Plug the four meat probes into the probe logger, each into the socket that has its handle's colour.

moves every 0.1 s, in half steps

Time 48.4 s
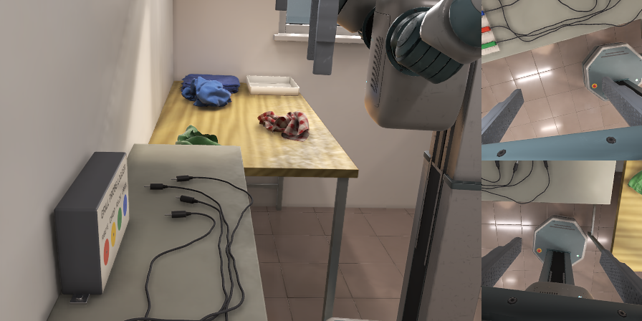C519 R524511546500600500506500600128e511466626 L532526437500600500506500600128e608468398

R504498502 L504498502500500500460
L504498502500500500460
L504498502500500500460
L503498504500500500460
L503498504500500500460
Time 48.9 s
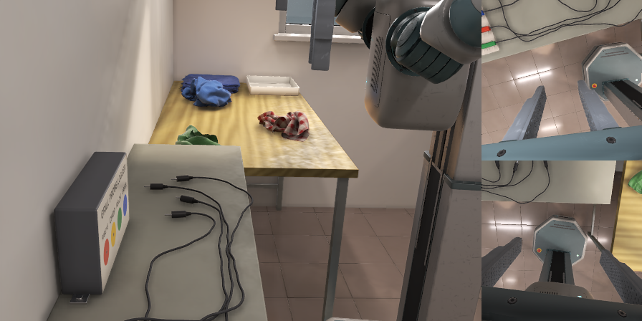C519 R524511546500600500506500600128e511466626 L532526437500600500506500600043e608468398

L503498504500500500480
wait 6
L503496504
L504496505
hold
L505496503
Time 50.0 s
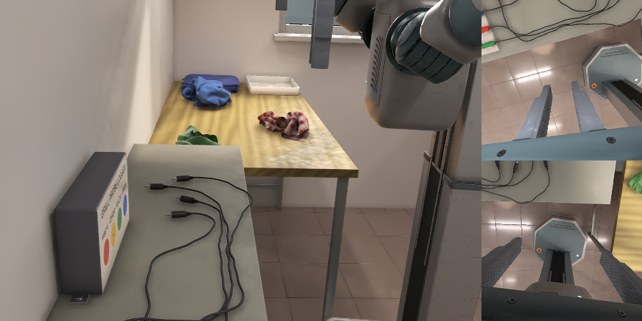C519 R524511546500600500506500600128e511466626 L532526437500600500506500600033e608468399

hold
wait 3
L502500501
L499506497499498502500
L498514492501494503500e495520488
L494524486501492503500e492532480
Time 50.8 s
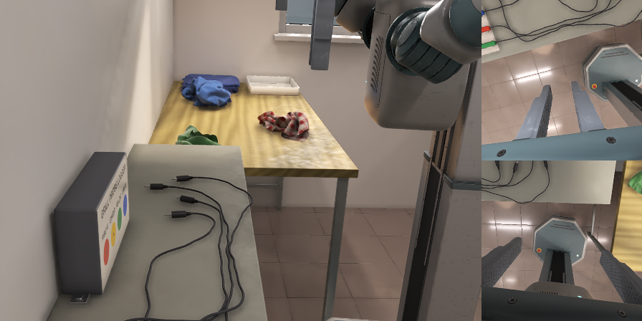C519 R524511546500600500506500600128e511466626 L532527436499600500504500600033e608469398

L491534479504490502500e489546474
L486546475504486502500e486556470
L481556472504484502500e482568466
L476566473503482504500e477578463
L471576478503482504500e469588461
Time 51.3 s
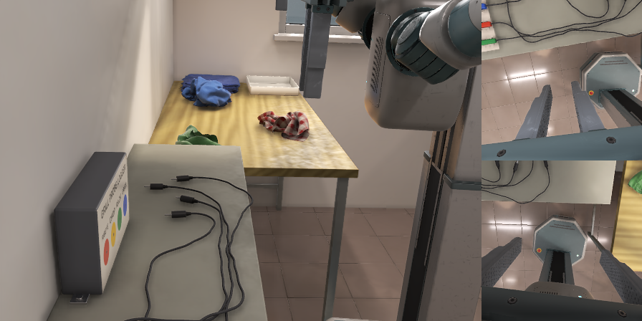C519 R524511546500600500506500600128e511466626 L528537431498600503494497600033e605481392

L464586483503482504500e462596461
L458594489503482504500e451606465
L452598497503482504500e441608471
L445602509501484503500e430614474
L440602523500486504500e422614481
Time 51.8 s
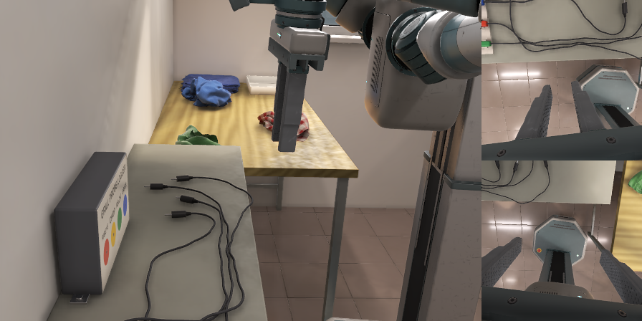C519 R524511545500600500506500600128e511466626 L519557428495600505481494598033e596502384

L434602535499488506500e414612488
L430598546496490507500
R503500504 L426592558496492507500
L424584570495494509500e390588514
L422576578494496511500e390578523
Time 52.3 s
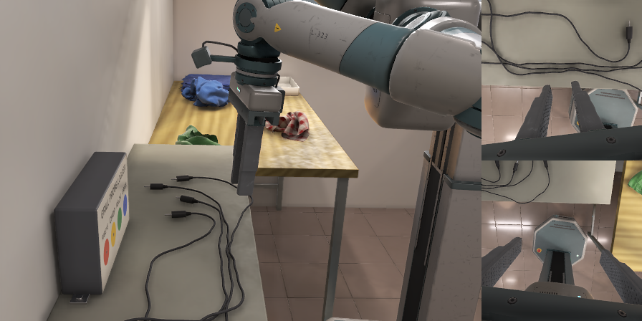C519 R524511546500600500506500600128e511466626 L504578438491600503474495597033e575525384

L423564584492498514500e391566530
L426554587492500514500e389558538
L431544590492502516500e394546541
L434534589492502516500e396538546
L439526588493504517500e404528548
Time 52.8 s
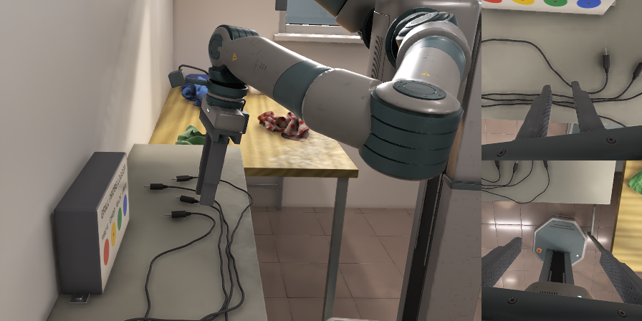C519 R524511546500600500506500600128e511466626 L487590455482598497475498597033e552536392

L446518584493504517500e415524545
L452512577493504517500e421514546
L461506570494504515500e434510539
L466504559495504513500e445506534
L475500548496504512500e458504527
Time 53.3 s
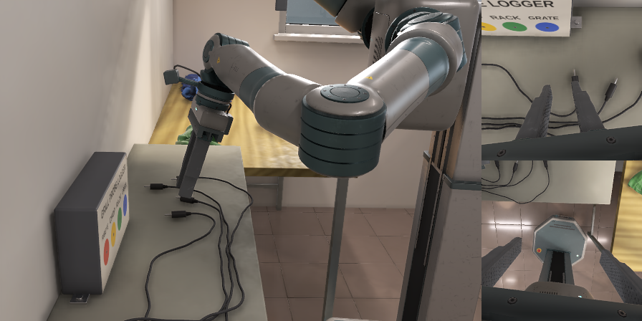C519 R524511546500600500506500600128e511466626 L478594470472596494477500597033e536540401

R504498502 L483500536497502510500e467502523
L489498526499502506500e478500516
hold
hold
hold
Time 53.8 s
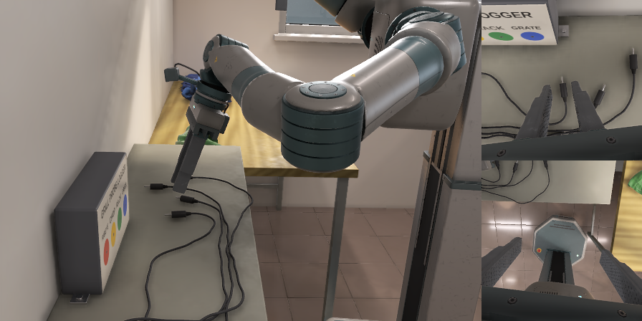C519 R524511546500600500506500600128e511466626 L474594476467594493479500598033e531539404

L504514502
L505534503499500502500
L508558502
L510572503
L508566502
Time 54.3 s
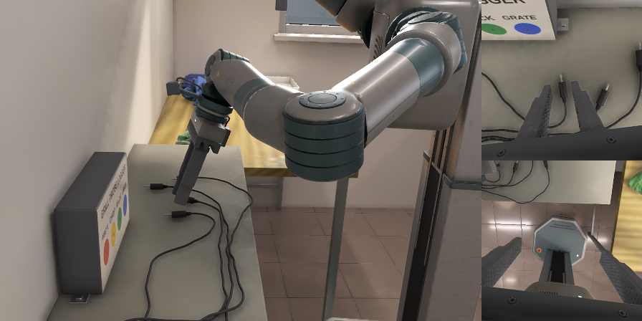C519 R524511546500600500506500600128e511466626 L475602476467594493479500598033e532543404

L505552503
L504528502
hold
hold
L501498503500500500468
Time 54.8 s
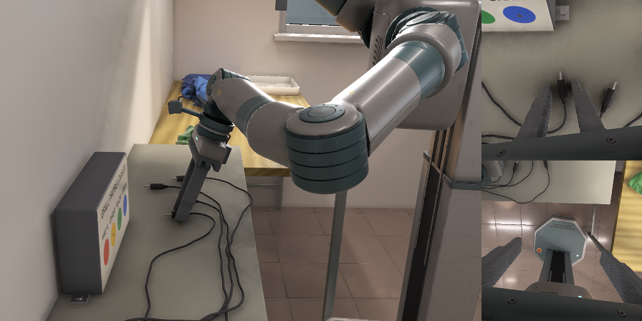C519 R524511546500600500506500600128e511466626 L475609476466594493479500598033e533547404

hold
hold
hold
hold
hold
L502482501
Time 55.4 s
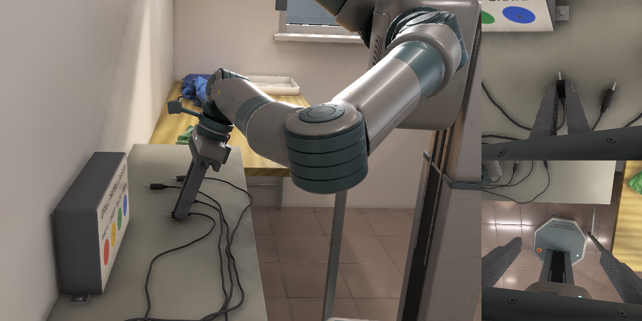C519 R524511546500600500506500600128e511466626 L475609476467594493479500598012e533547404

L501466498
L488446484499506502500
L472438467500514500500
L457442445500520500500
L446454435500522500500
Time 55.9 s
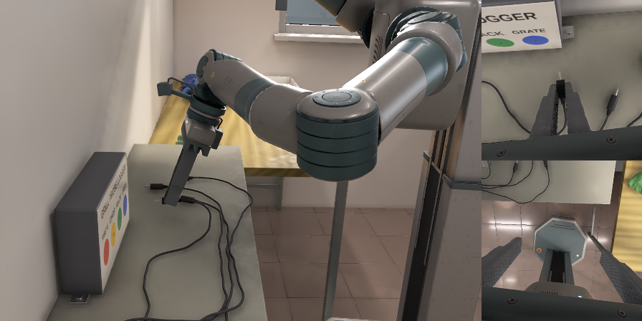C519 R524511546500600500506500600128e511466626 L470599470466594495487500599012e536541401

L450478437499518502500
L457496452499512502500
L468504471
L475504487e498498499
Le495496502
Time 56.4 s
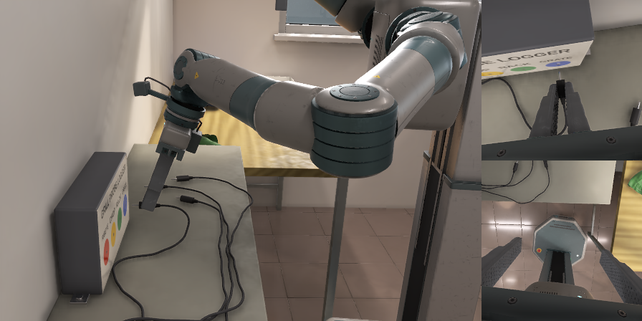C519 R524511546500600500506500600128e511466626 L462598462466594498494500600012e540539398

hold
hold
hold
L499498502500502500500
L496498503
L494498503
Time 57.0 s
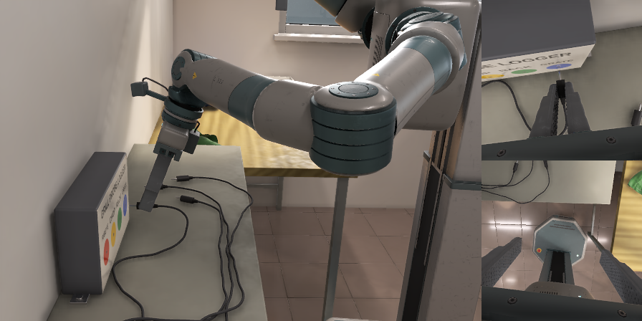C519 R524511546500600500506500600128e511466626 L461598461465594498494500600012e539538398

L492496502
L490496502
L488496501
L486498501
L481498501501500503500
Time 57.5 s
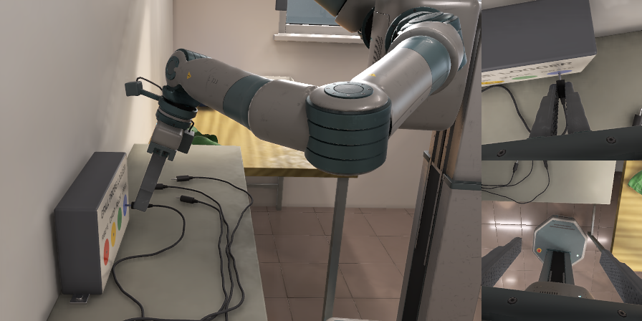C519 R524511546500600500506500600128e511466626 L458598461466594498494500600012e538538399

L479496500
L478496499500500504500
L482496500
hold
hold
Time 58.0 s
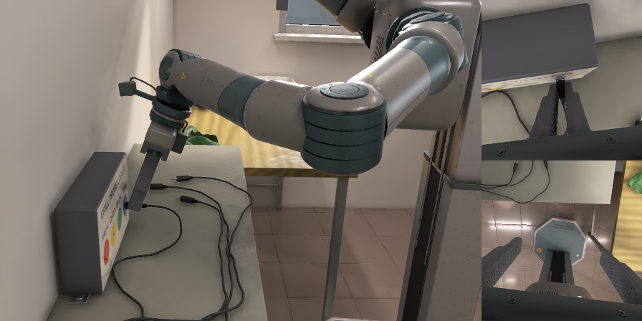C519 R525511546500600500506500600128e511466626 L456598461466594498495500600012e536539400

hold
hold
hold
L490496502
L486496501500500504500
L484496500
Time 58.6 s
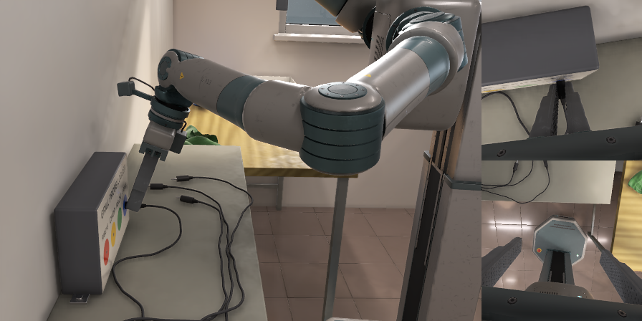C519 R525511546500600500506500600128e511466626 L455598461466594498494500600012e536539401

hold
L491496500500500504500
L499496502
L504496502499500502500
L508496502
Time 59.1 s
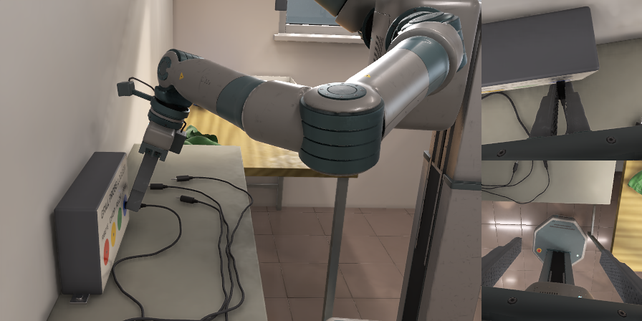C519 R524511546500600500506500600128e511466626 L455598461465594498494500600012e536539401

L508496502
hold
hold
L508496502501500498520
hold
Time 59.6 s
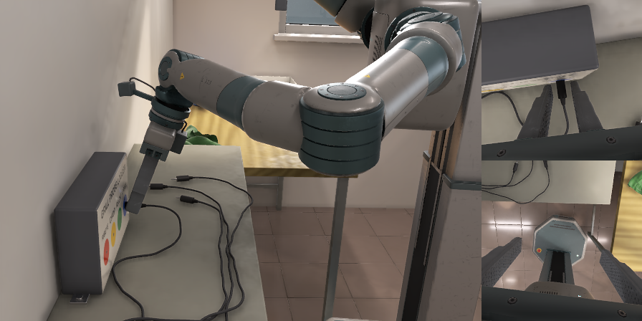C519 R524511546500600500506500600128e511466626 L456598461466594498494500600032e536539400

hold
hold
hold
hold
hold
hold
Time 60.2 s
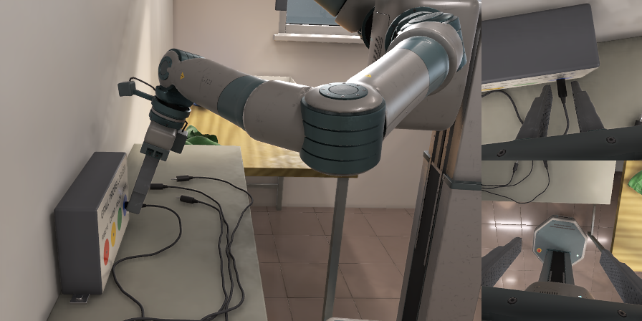C519 R524511546500600500506500600128e511466626 L456598461466594498494500600032e537539400

L508484502
L515470506499502502500
L531458523499508502500
L546458545500516500500
L558472574500526500500
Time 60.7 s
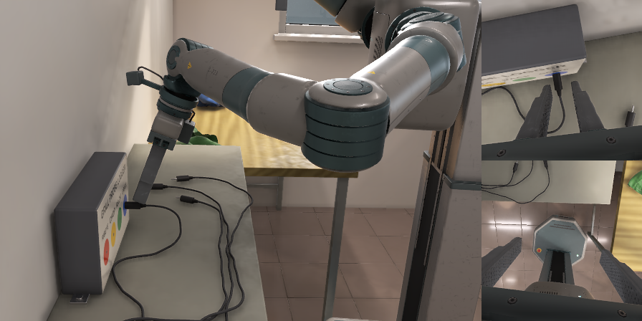C519 R524511546500600500506500600128e511466626 L460593464465594499498500600032e537537400

L562490597500534500500e479504514
L562510608500538500500e470510522
L561524610500538500500
L556534603501536498500
L552542589501532498500
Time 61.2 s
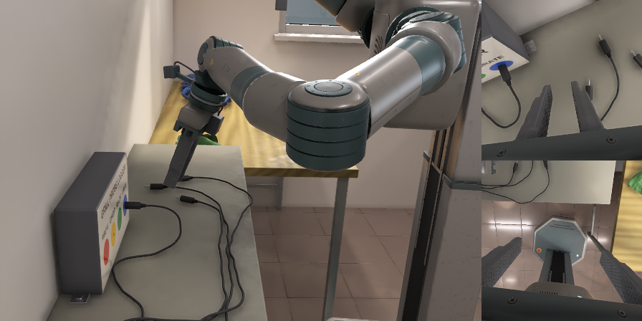C519 R524511546500600500506500600128e511466626 L472595485466594508523500597032e532539404

L539538566501524498500
L530530546500516500500
L516516525500508500500
hold
hold
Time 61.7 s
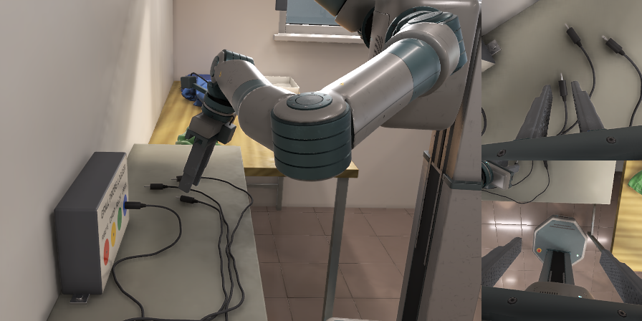C519 R524511546500600500506500600128e511466626 L477601494468594512535500594032e529544407

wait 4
L500498500
hold
hold
hold
L504506502
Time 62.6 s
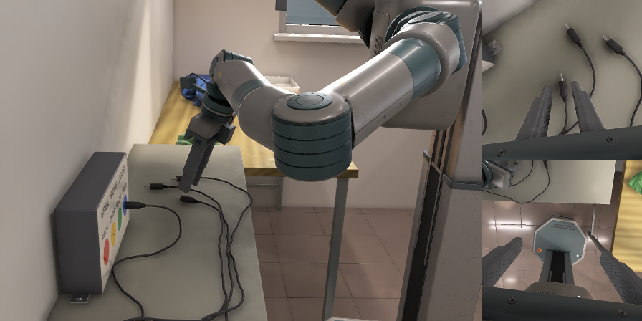C519 R524511546500600500506500600128e511466626 L477601494468594512535500594032e529544407

L503518504
L503530504
L501534503
L502532501
L502526501
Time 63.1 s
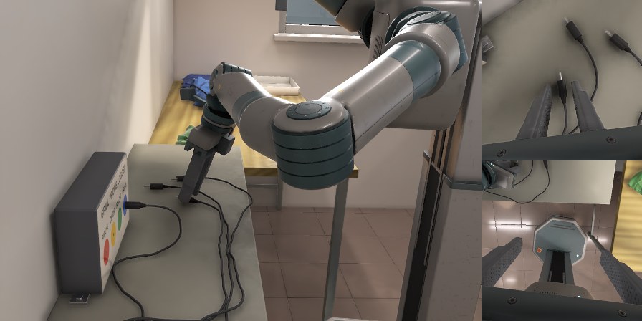C519 R524511546500600500506500600128e511466626 L477607494468594512535500594032e529547407

hold
L504506502
hold
L503498504500502500468
hold
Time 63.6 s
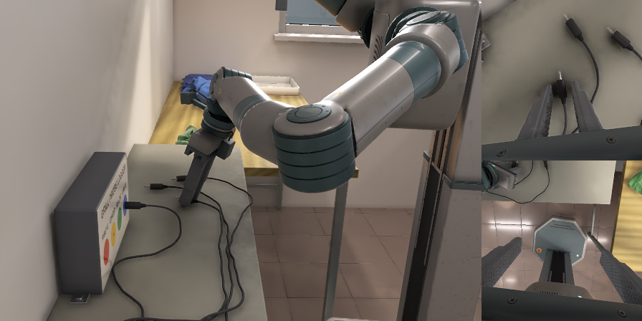C519 R524511546500600500506500600128e511466626 L477609494468594512535500594015e530548407

L502498501
L502498501
hold
hold
L502482501
L502464496499498502500
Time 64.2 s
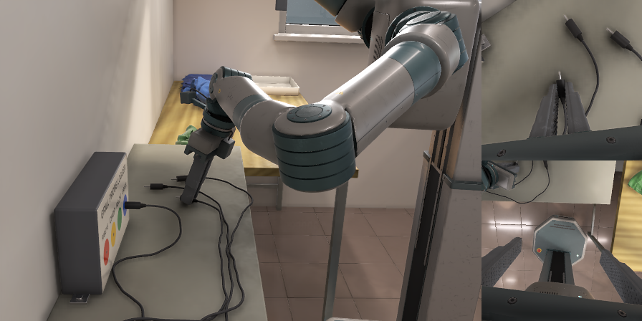C519 R524511546500600500506500600128e511466626 L477608494468594513536500593012e530548407

L497440476499492502500
L493428449500486500500
L487424418500478500500e541448456
L486432395500474500500e555444452
L483446380498472499500
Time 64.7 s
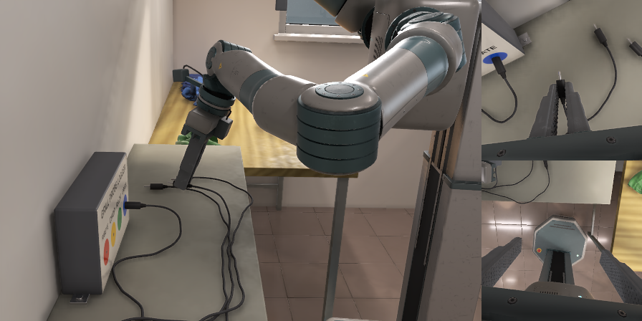C519 R524511546500600500506500600128e511466626 L475594480466594508523500597012e536539401

L480460372498474499500
L479476369498476499500
L479488366499476502500
L479494366499476502500
L479500369499478502500
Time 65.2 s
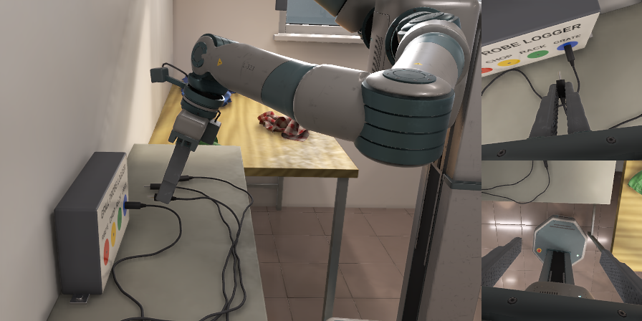C519 R524511546500600500506500600128e511466626 L471591455466594503507500600012e552532391

L479508382499480502500
L479520400500484500500
L477532429500486500500
L477540454
L479532475497494501500
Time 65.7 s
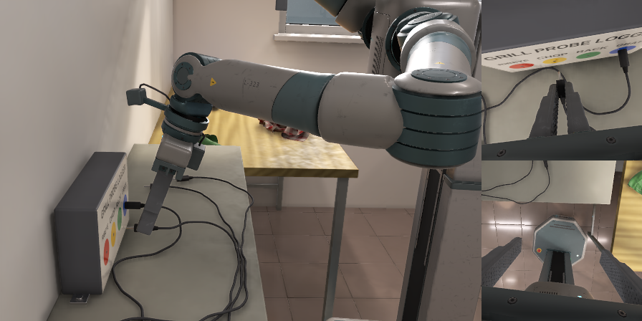C519 R524511546500600500506500600128e511466626 L465597434466594499495499600012e560531388

L481516490
L488504498
hold
hold
hold
L499498502
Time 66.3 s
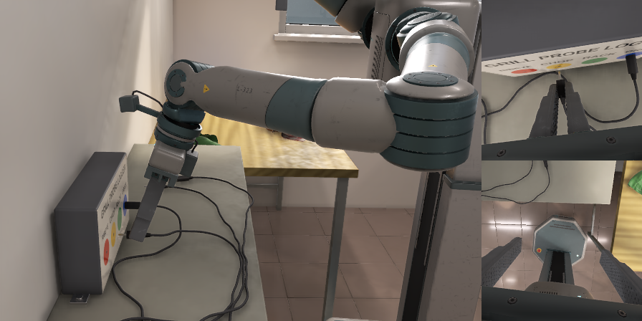C519 R524511546500600500506500600128e511466626 L463598433466594498494500600012e558533389

L496498503
L492498502
L492496502
L490496502
L488496501
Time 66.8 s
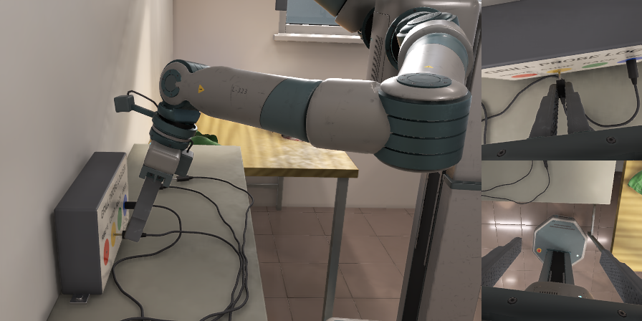C519 R524511546500600500506500600128e511466626 L461598433466594498494500600012e557533389

L486496501
L481496501501500503500
L477498501
L475498500500500504500e486502506
L479496500e486498506
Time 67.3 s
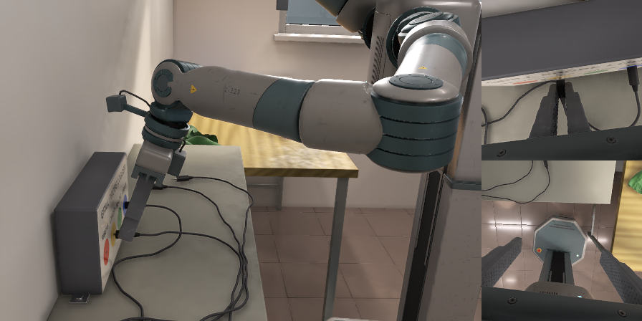C519 R525511546500600500506500600128e511466626 L458598433466594498494500600012e554534391

hold
hold
hold
hold
L490496502499500506500
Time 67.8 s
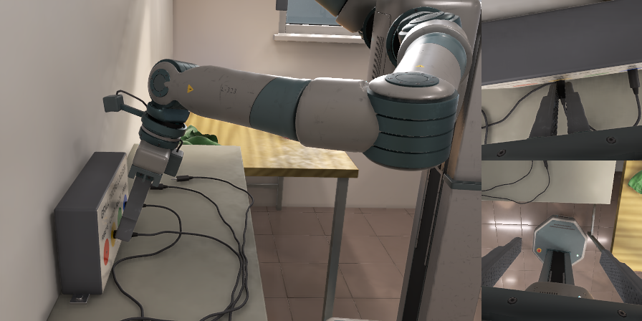C519 R524511546500600500506500600128e511466626 L457598433466594498494500600012e553533391

hold
hold
hold
L486496501
L482496500
L481496501499500506500
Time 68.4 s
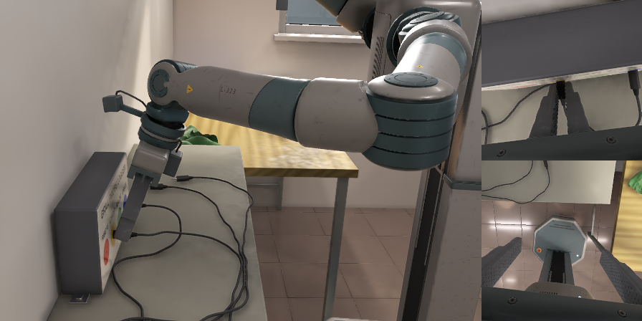C519 R525511546500600500506500600128e511466626 L457598433466594498494500600012e553533391

hold
L488496501499500506500
L497496501501500503500
L502496501
L506496501
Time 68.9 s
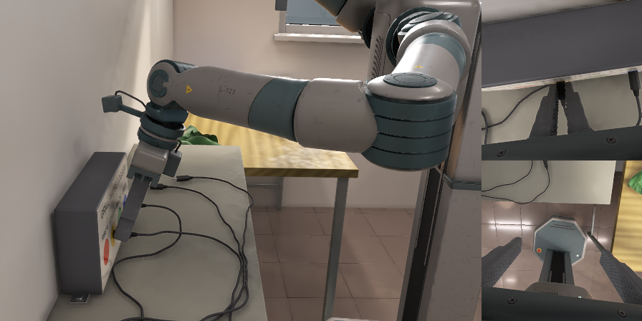C519 R524511546500600500506500600128e511466626 L457598433466594498494500600012e553533391

hold
hold
L505496503500500500500
hold
hold
L505496503500500500520
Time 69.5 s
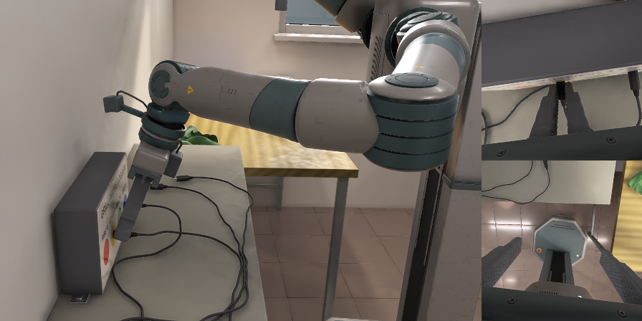C519 R524511546500600500506500600128e511466626 L457598433465594498494500600012e554533391

hold
hold
hold
hold
hold
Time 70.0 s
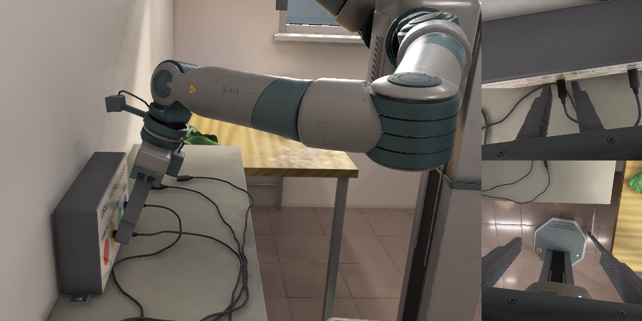C519 R524511546500600500506500600128e511466626 L457598433465594498494500600032e554533391

hold
L510482503
L517466507
L521456532
L520458565
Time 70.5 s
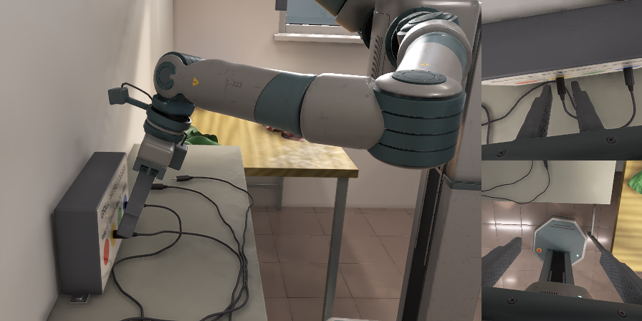C519 R524511546500600500506500600128e511466626 L459594434465594498494500600032e555532390

L512472601
L505486623
L501498634e410520549
L499502638501498498500
L499502638
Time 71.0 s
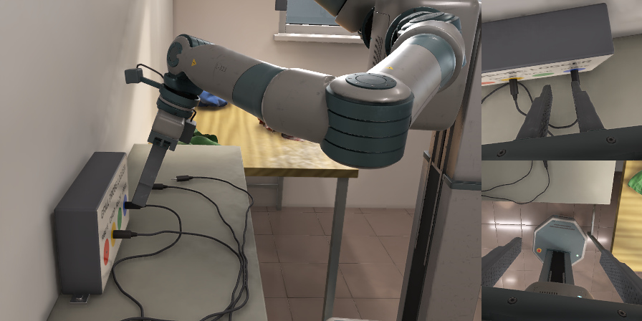C519 R524511546500600500506500600128e511466626 L460592458465594498494500600032e541535397

L499502638
L499506638500500500500
L499510638e405526585
L498518635e408526591
L499524633e412524596
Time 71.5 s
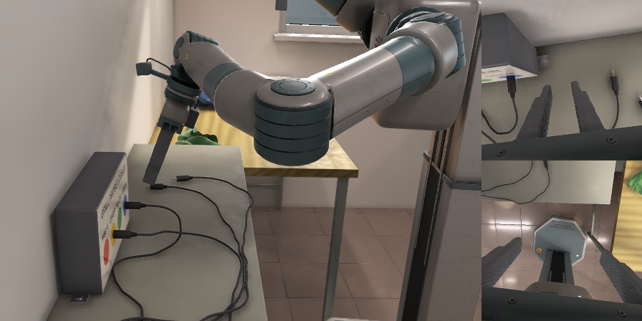C519 R524511546500600500506500600128e511466626 L459594487466594498493500600032e520541413

L498530626500498500500e423530593
L498532614
L499528590
L502524564
L502512535
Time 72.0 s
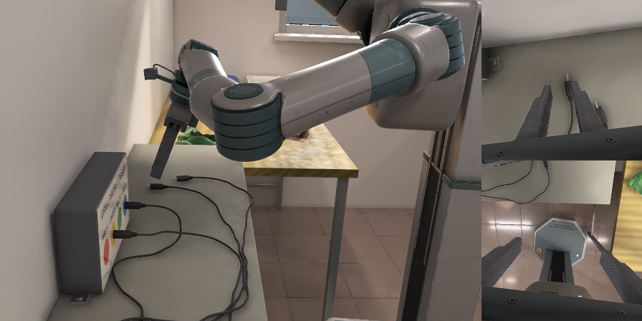C519 R524511546500600500506500600128e511466626 L458600509466594497492500600032e507546431

hold
hold
hold
hold
L504508502
L504518502
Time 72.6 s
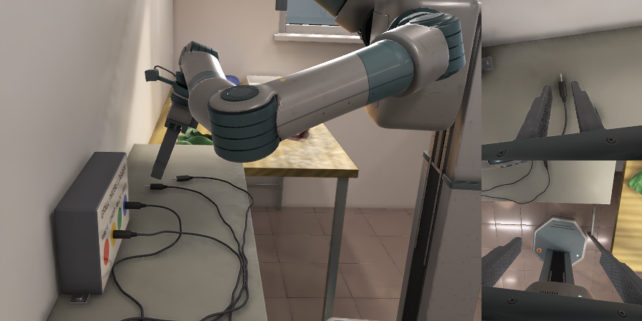C519 R524511546500600500506500600128e511466626 L458601511466594498492500600032e506547432

L504530502
L502534501
L502534501
L502528501
hold
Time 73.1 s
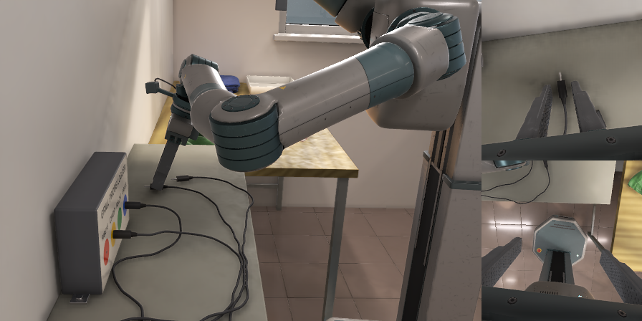C519 R524511546500600500506500600128e511466626 L458608510466594498492500600032e508551432

hold
hold
L502498501500500500468
hold
hold
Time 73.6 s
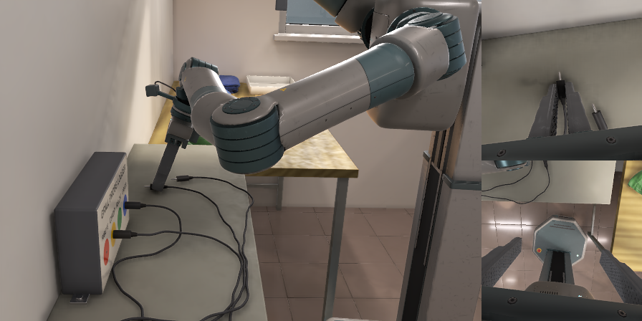C519 R524511546500600500506500600128e511466626 L458609510466594498492500600013e508552432

hold
hold
hold
L504482502
L504464497
L508444472
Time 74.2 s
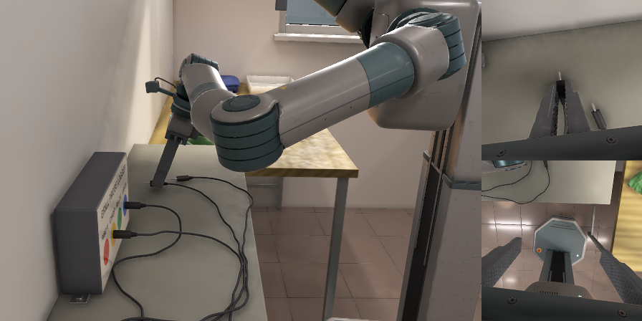C519 R524511546500600500506500600128e511466626 L458606510466594498492500600012e508551432

L515436442
L521438409500502500500
L526444387e566456406
L528452376e578452401
L528458372
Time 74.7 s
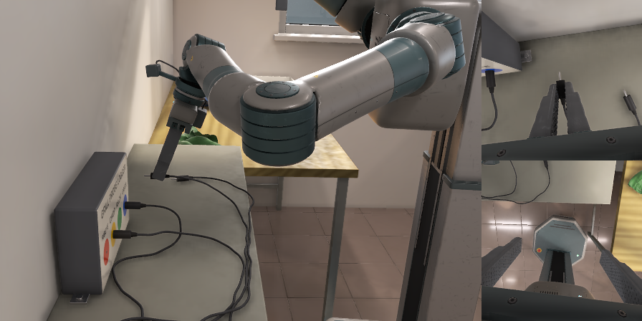C519 R524511545500600500506500600128e511466626 L462594489466594498493499600012e518542416

L523468372
L520476370498502499500
L516486368
L512494368
L506504378
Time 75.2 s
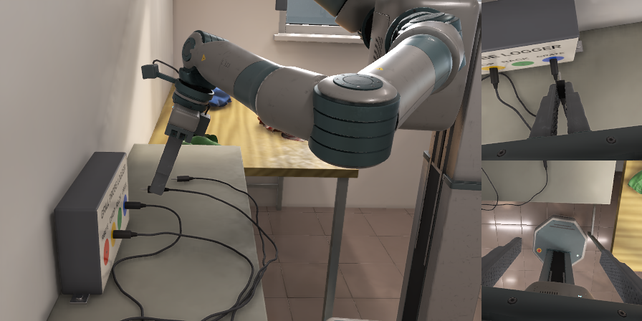C519 R524511546500600500506500600128e511466626 L466591461466594498494500600012e539536398

L500516394
L493532424
L486540450
L482534474
L481520490499500502500
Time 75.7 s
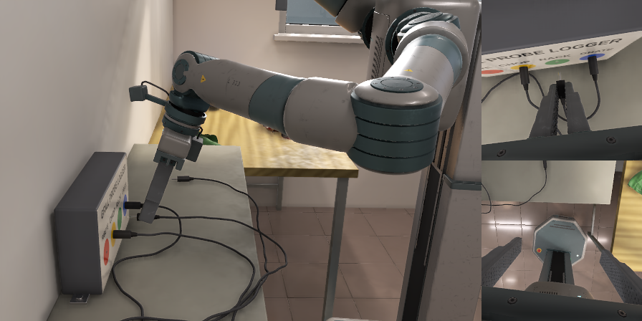C519 R524511546500600500506500600128e511466626 L463598447466594498494500600012e550535392

L486506497
hold
L499496502
hold
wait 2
L499496502
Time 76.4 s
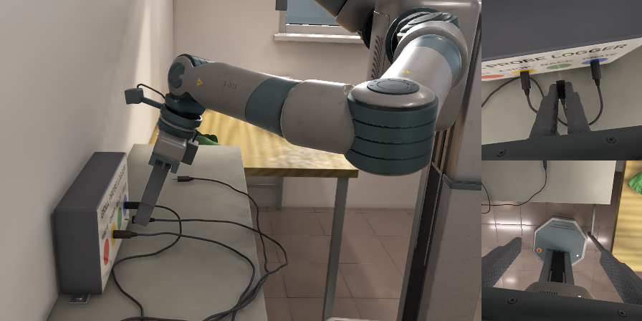C519 R524511546500600500506500600128e511466626 L462598447466594498494500600012e549536393

L496496503
L494496503
L492498502
L490498502
L488498501
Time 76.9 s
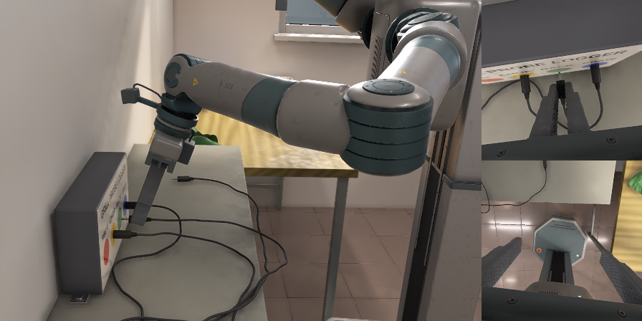C519 R524511546500600500506500600128e511466626 L460598447466594498494500600012e548536394

L486496501
L481496501
L477498501501500503500e485498508
L477498501500500504500
L481498501
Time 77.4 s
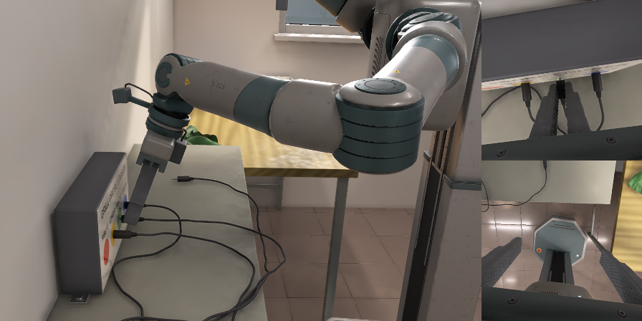C519 R524511546500600500506500600128e511466626 L457598447466594498494500600012e546536395

hold
hold
L493496501
hold
hold
hold
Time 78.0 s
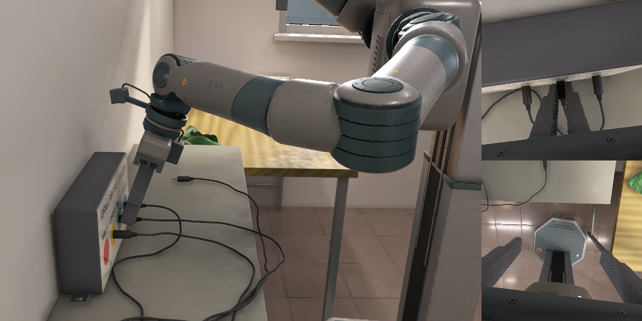C519 R524511546500600500506500600128e511466626 L456598447466594498494500600012e545536395

L492496502
L490496502
hold
L495496502
L499496502499500502500
L504496502
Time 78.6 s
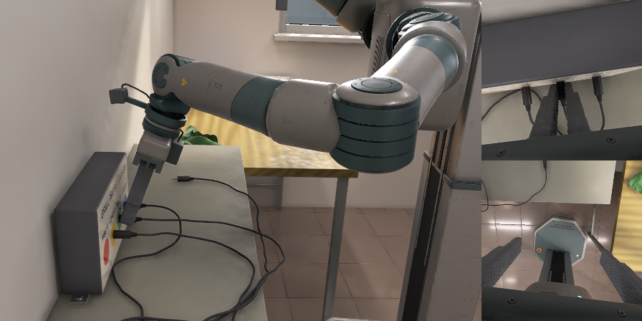C519 R524511546500600500506500600128e511466626 L456598447466594498494500600012e545536395

L508496502500500500500
hold
hold
hold
L507496504500500500520
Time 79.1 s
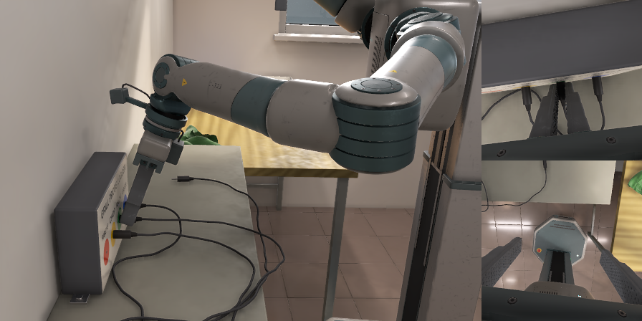C519 R524511546500600500506500600128e511466626 L456598447466594498494500600015e545536395

hold
hold
hold
hold
hold
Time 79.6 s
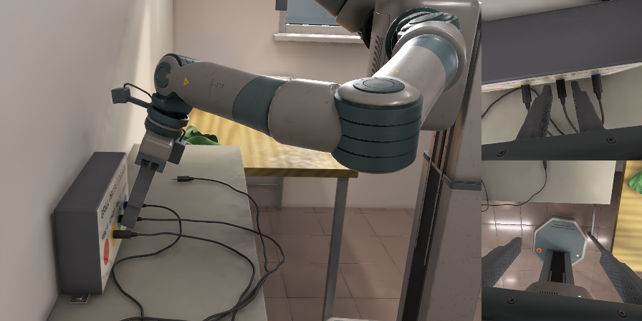C519 R524511546500600500506500600128e511466626 L456598447466594498494500600032e545536395

hold
hold
L508482502
L517466507
L526456532
L531458564500498500500
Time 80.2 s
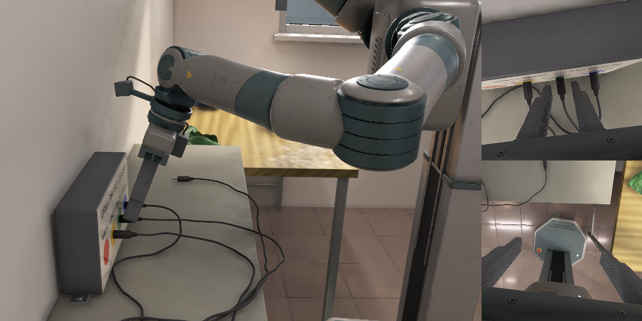C519 R524511546500600500506500600128e511466626 L458594448466594498494500600032e546535394

L531472598500496500500
L526486621
L524498633500496500500e414520559
L522502637500496500500e406518570
L525502636500494500500
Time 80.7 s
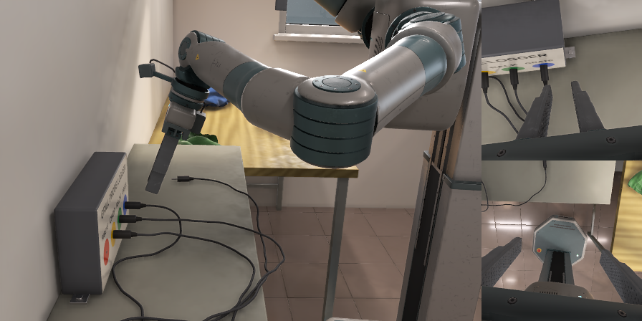C519 R524511546500600500506500600128e511466626 L463592472466594497491500600032e532537403

L525502636500494500500
L525506636
L525510636501496498500
L523518635501496498500
L524526633500494500500
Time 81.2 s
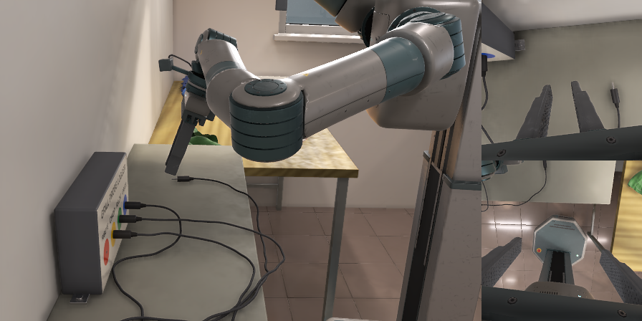C519 R524511546500600500506500600128e511466626 L468594500466594496487500599032e512543423

L522532625e432534611
L521534613500496500500e441516602
L516528588e455494576
L512522563500498500500e468492555
L509512534e484496530
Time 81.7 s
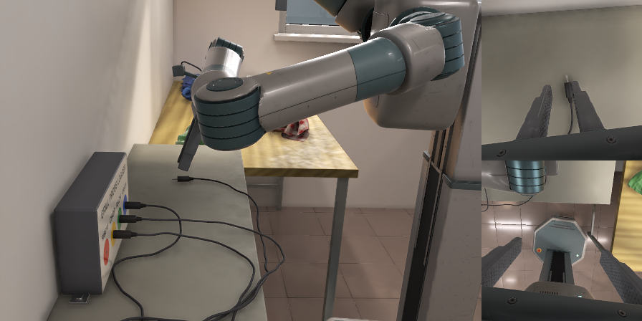C519 R524511546500600500506500600128e511466626 L471600522466594494484501599032e500546442

hold
hold
hold
hold
hold
L501506503
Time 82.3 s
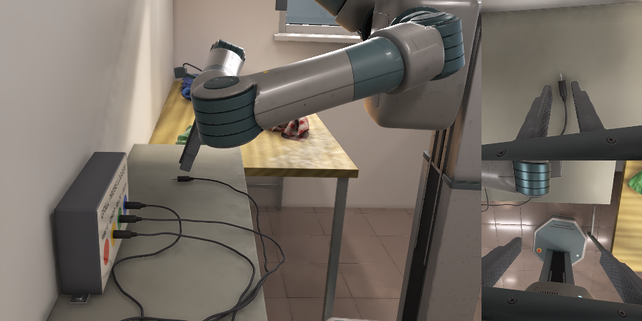C519 R524511546500600500506500600128e511466626 L472601524466594494484500599032e499546444

L502516501
L502530501
L502536501502498501500
L502534501
L502526501
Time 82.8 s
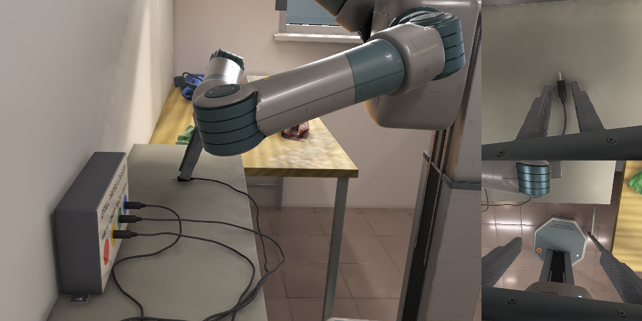C519 R524511546500600500506500600128e511466626 L472607524466594495483500599032e501550444

L504514502500500500500
L504506502
hold
L502498501500500500468
hold
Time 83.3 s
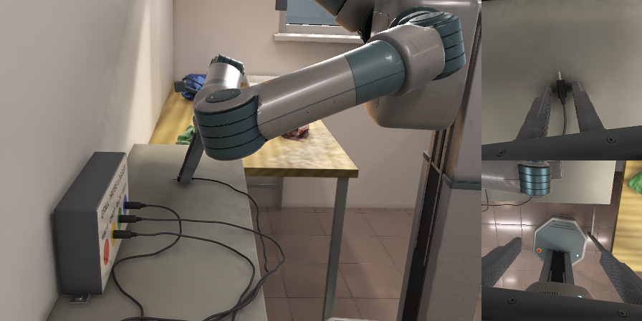C519 R524511546500600500506500600128e511466626 L472609524466594495483500599030e501551444

hold
hold
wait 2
L502480501
L501462494
L501446464500502500500
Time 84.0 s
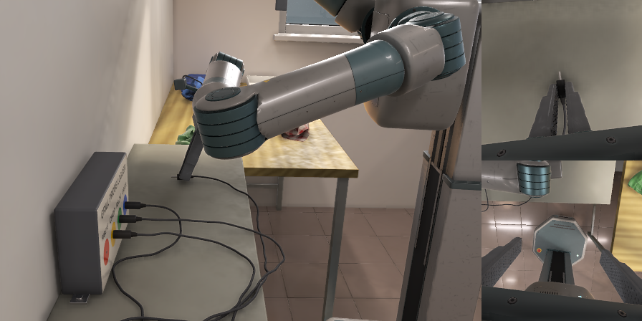C519 R524511546500600500506500600128e511466626 L471607524466594495483499599013e501550443

L501444430e525456432
L498450394500504500500
L497458374500504500500
L498466363498504499500
L498466360498504499500
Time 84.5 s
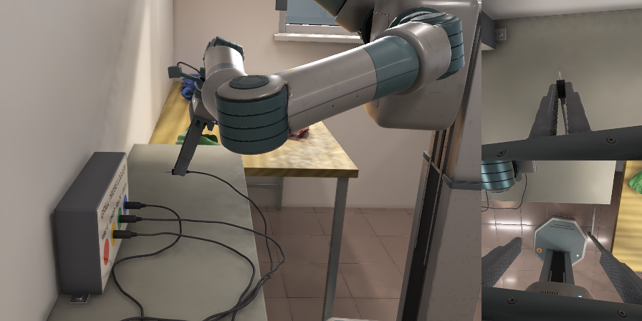C519 R524511546500600500506500600128e511466626 L471597503466594496486499599013e511541424

L497468362498504499500
L496468364500506500500e603462396
L497474362e609464402
L498478360499504502500e609466415
L498486359e611474423
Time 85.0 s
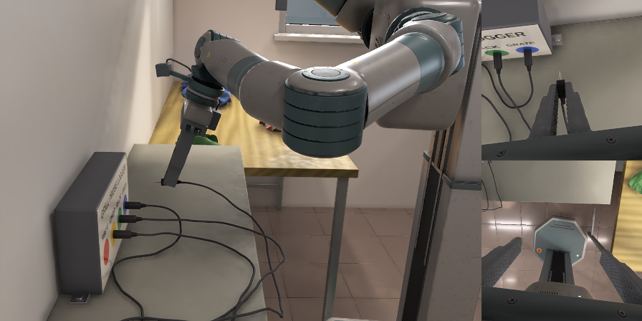C519 R524511546500600500506500600128e511466626 L470592473466594497490499599013e534534401

L498492360497502501500e605476436
L496496359498502499500
L496498359
L496496359500502500500
L498498360499504502500
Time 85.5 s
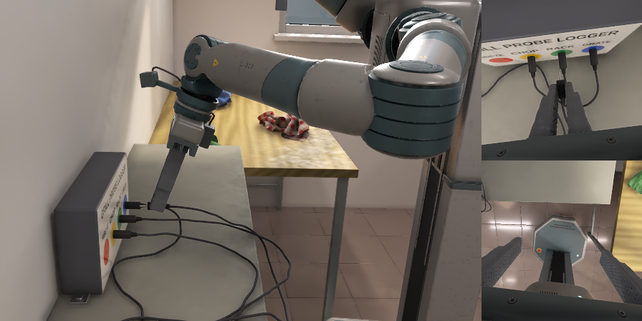C519 R524511546500600500506500600128e511466626 L469591443467594498491500600013e556529390

L495504370
L493514385
L486530416
L483540443497502501500
L479536471
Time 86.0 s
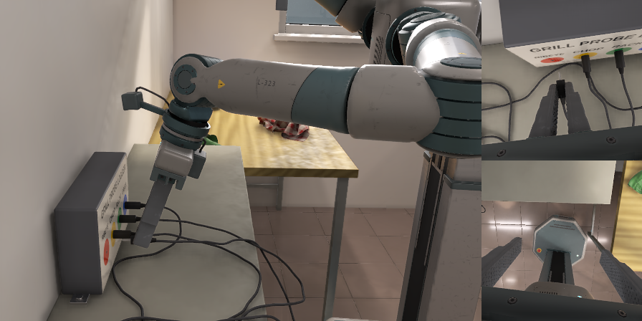C519 R524511546500600500506500600128e511466626 L467595421466594498493500600013e566528386

L478520486
L486506497500500500500
hold
hold
hold
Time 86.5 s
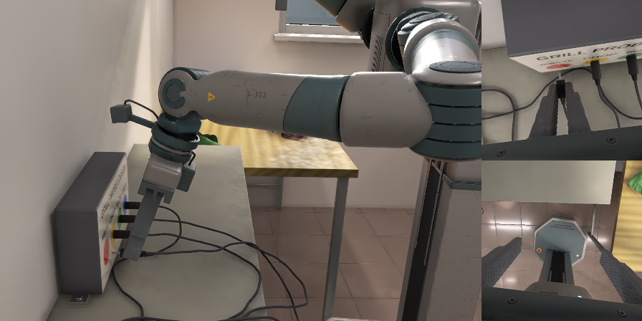C519 R524511546500600500506500600128e511466626 L464598419466594498494500600013e565529387

L498496504
L496496503
L494496503
L492496502
L490496502
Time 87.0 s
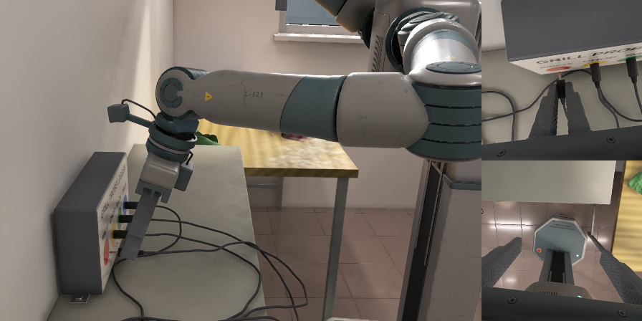C519 R524511546500600500506500600128e511466626 L462598419466594498494500600013e563529387

L488496501
L484496500499500502500
L481498501
L477498501500500504500
L477498501
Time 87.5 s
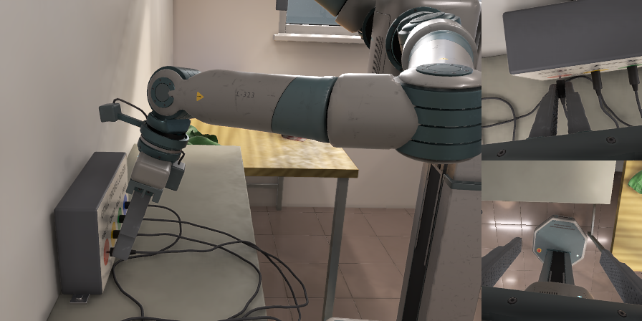C519 R524511546500600500506500600128e511466626 L459598419466594498494500600013e561530388

L481498501
hold
hold
hold
hold
hold
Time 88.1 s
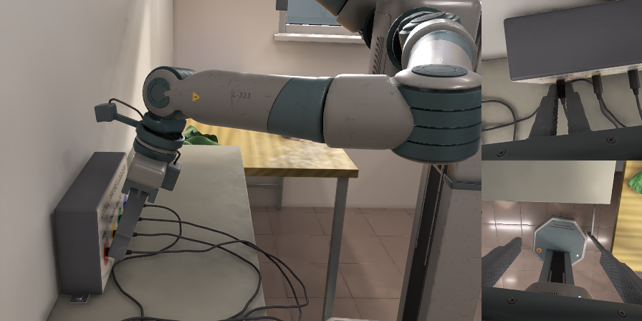C519 R525511546500600500506500600128e511466626 L458598418466594498494500600013e560530388

L490498502
L488498501
hold
L492498502
L496498503499500502500
L501498503
L504498502
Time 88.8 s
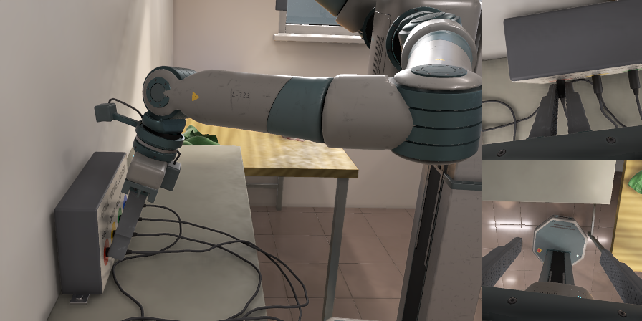C519 R524511546500600500506500600128e511466626 L458598418466594498494500600013e559530388

hold
hold
hold
L503498504502500501519
hold
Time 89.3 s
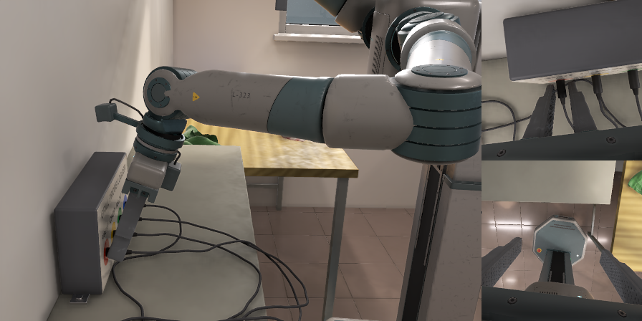C519 R524511546500600500506500600128e511466626 L458598419466594498494500600032e560530388

hold
hold
hold
hold
hold
L508484502
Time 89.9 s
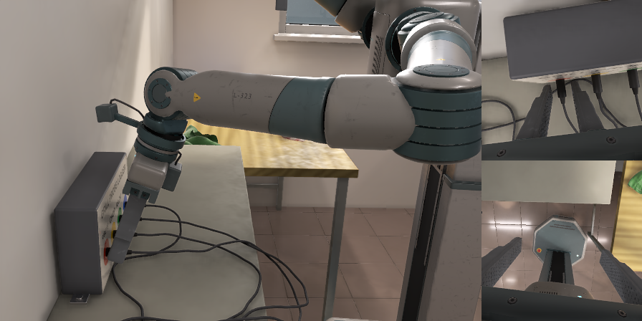C519 R524511546500600500506500600128e511466626 L458598419466594498494499600032e560530388

L515468501
L531442496
L547424493
L558416485
L562420481
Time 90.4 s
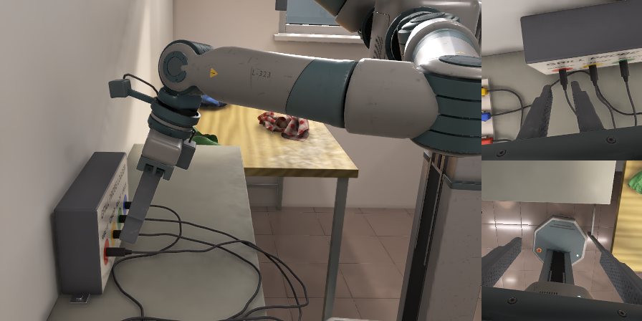C519 R524511546500600500506500600128e511466626 L465587417465594498494499600032e567526386

L555436482
L539452487
L523474494
hold
hold
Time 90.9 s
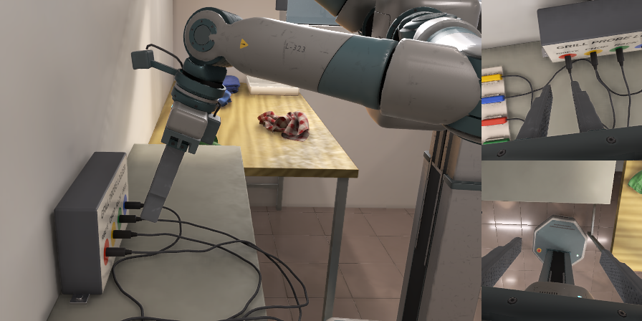C519 R524511546500600500506500600128e511466626 L472578414466594498494499600032e574523384

hold
hold
hold
hold
hold
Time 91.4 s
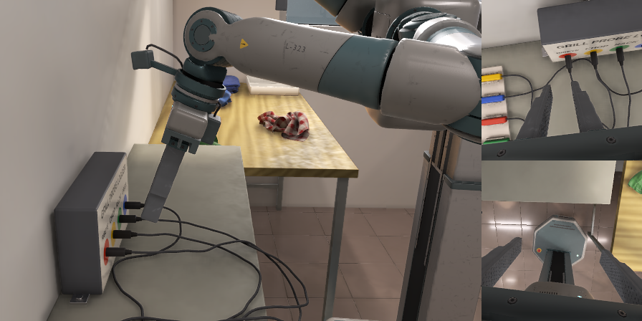C519 R524511546500600500506500600128e511466626 L472578414466594498494499600032e574523384

hold
hold
hold
hold
hold
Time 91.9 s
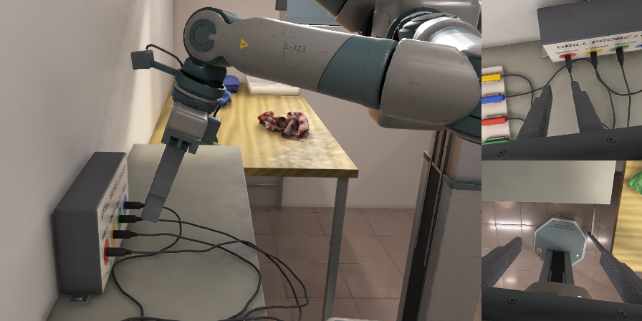C519 R524511546500600500506500600128e511466626 L472578414466594498494499600032e574523384

done
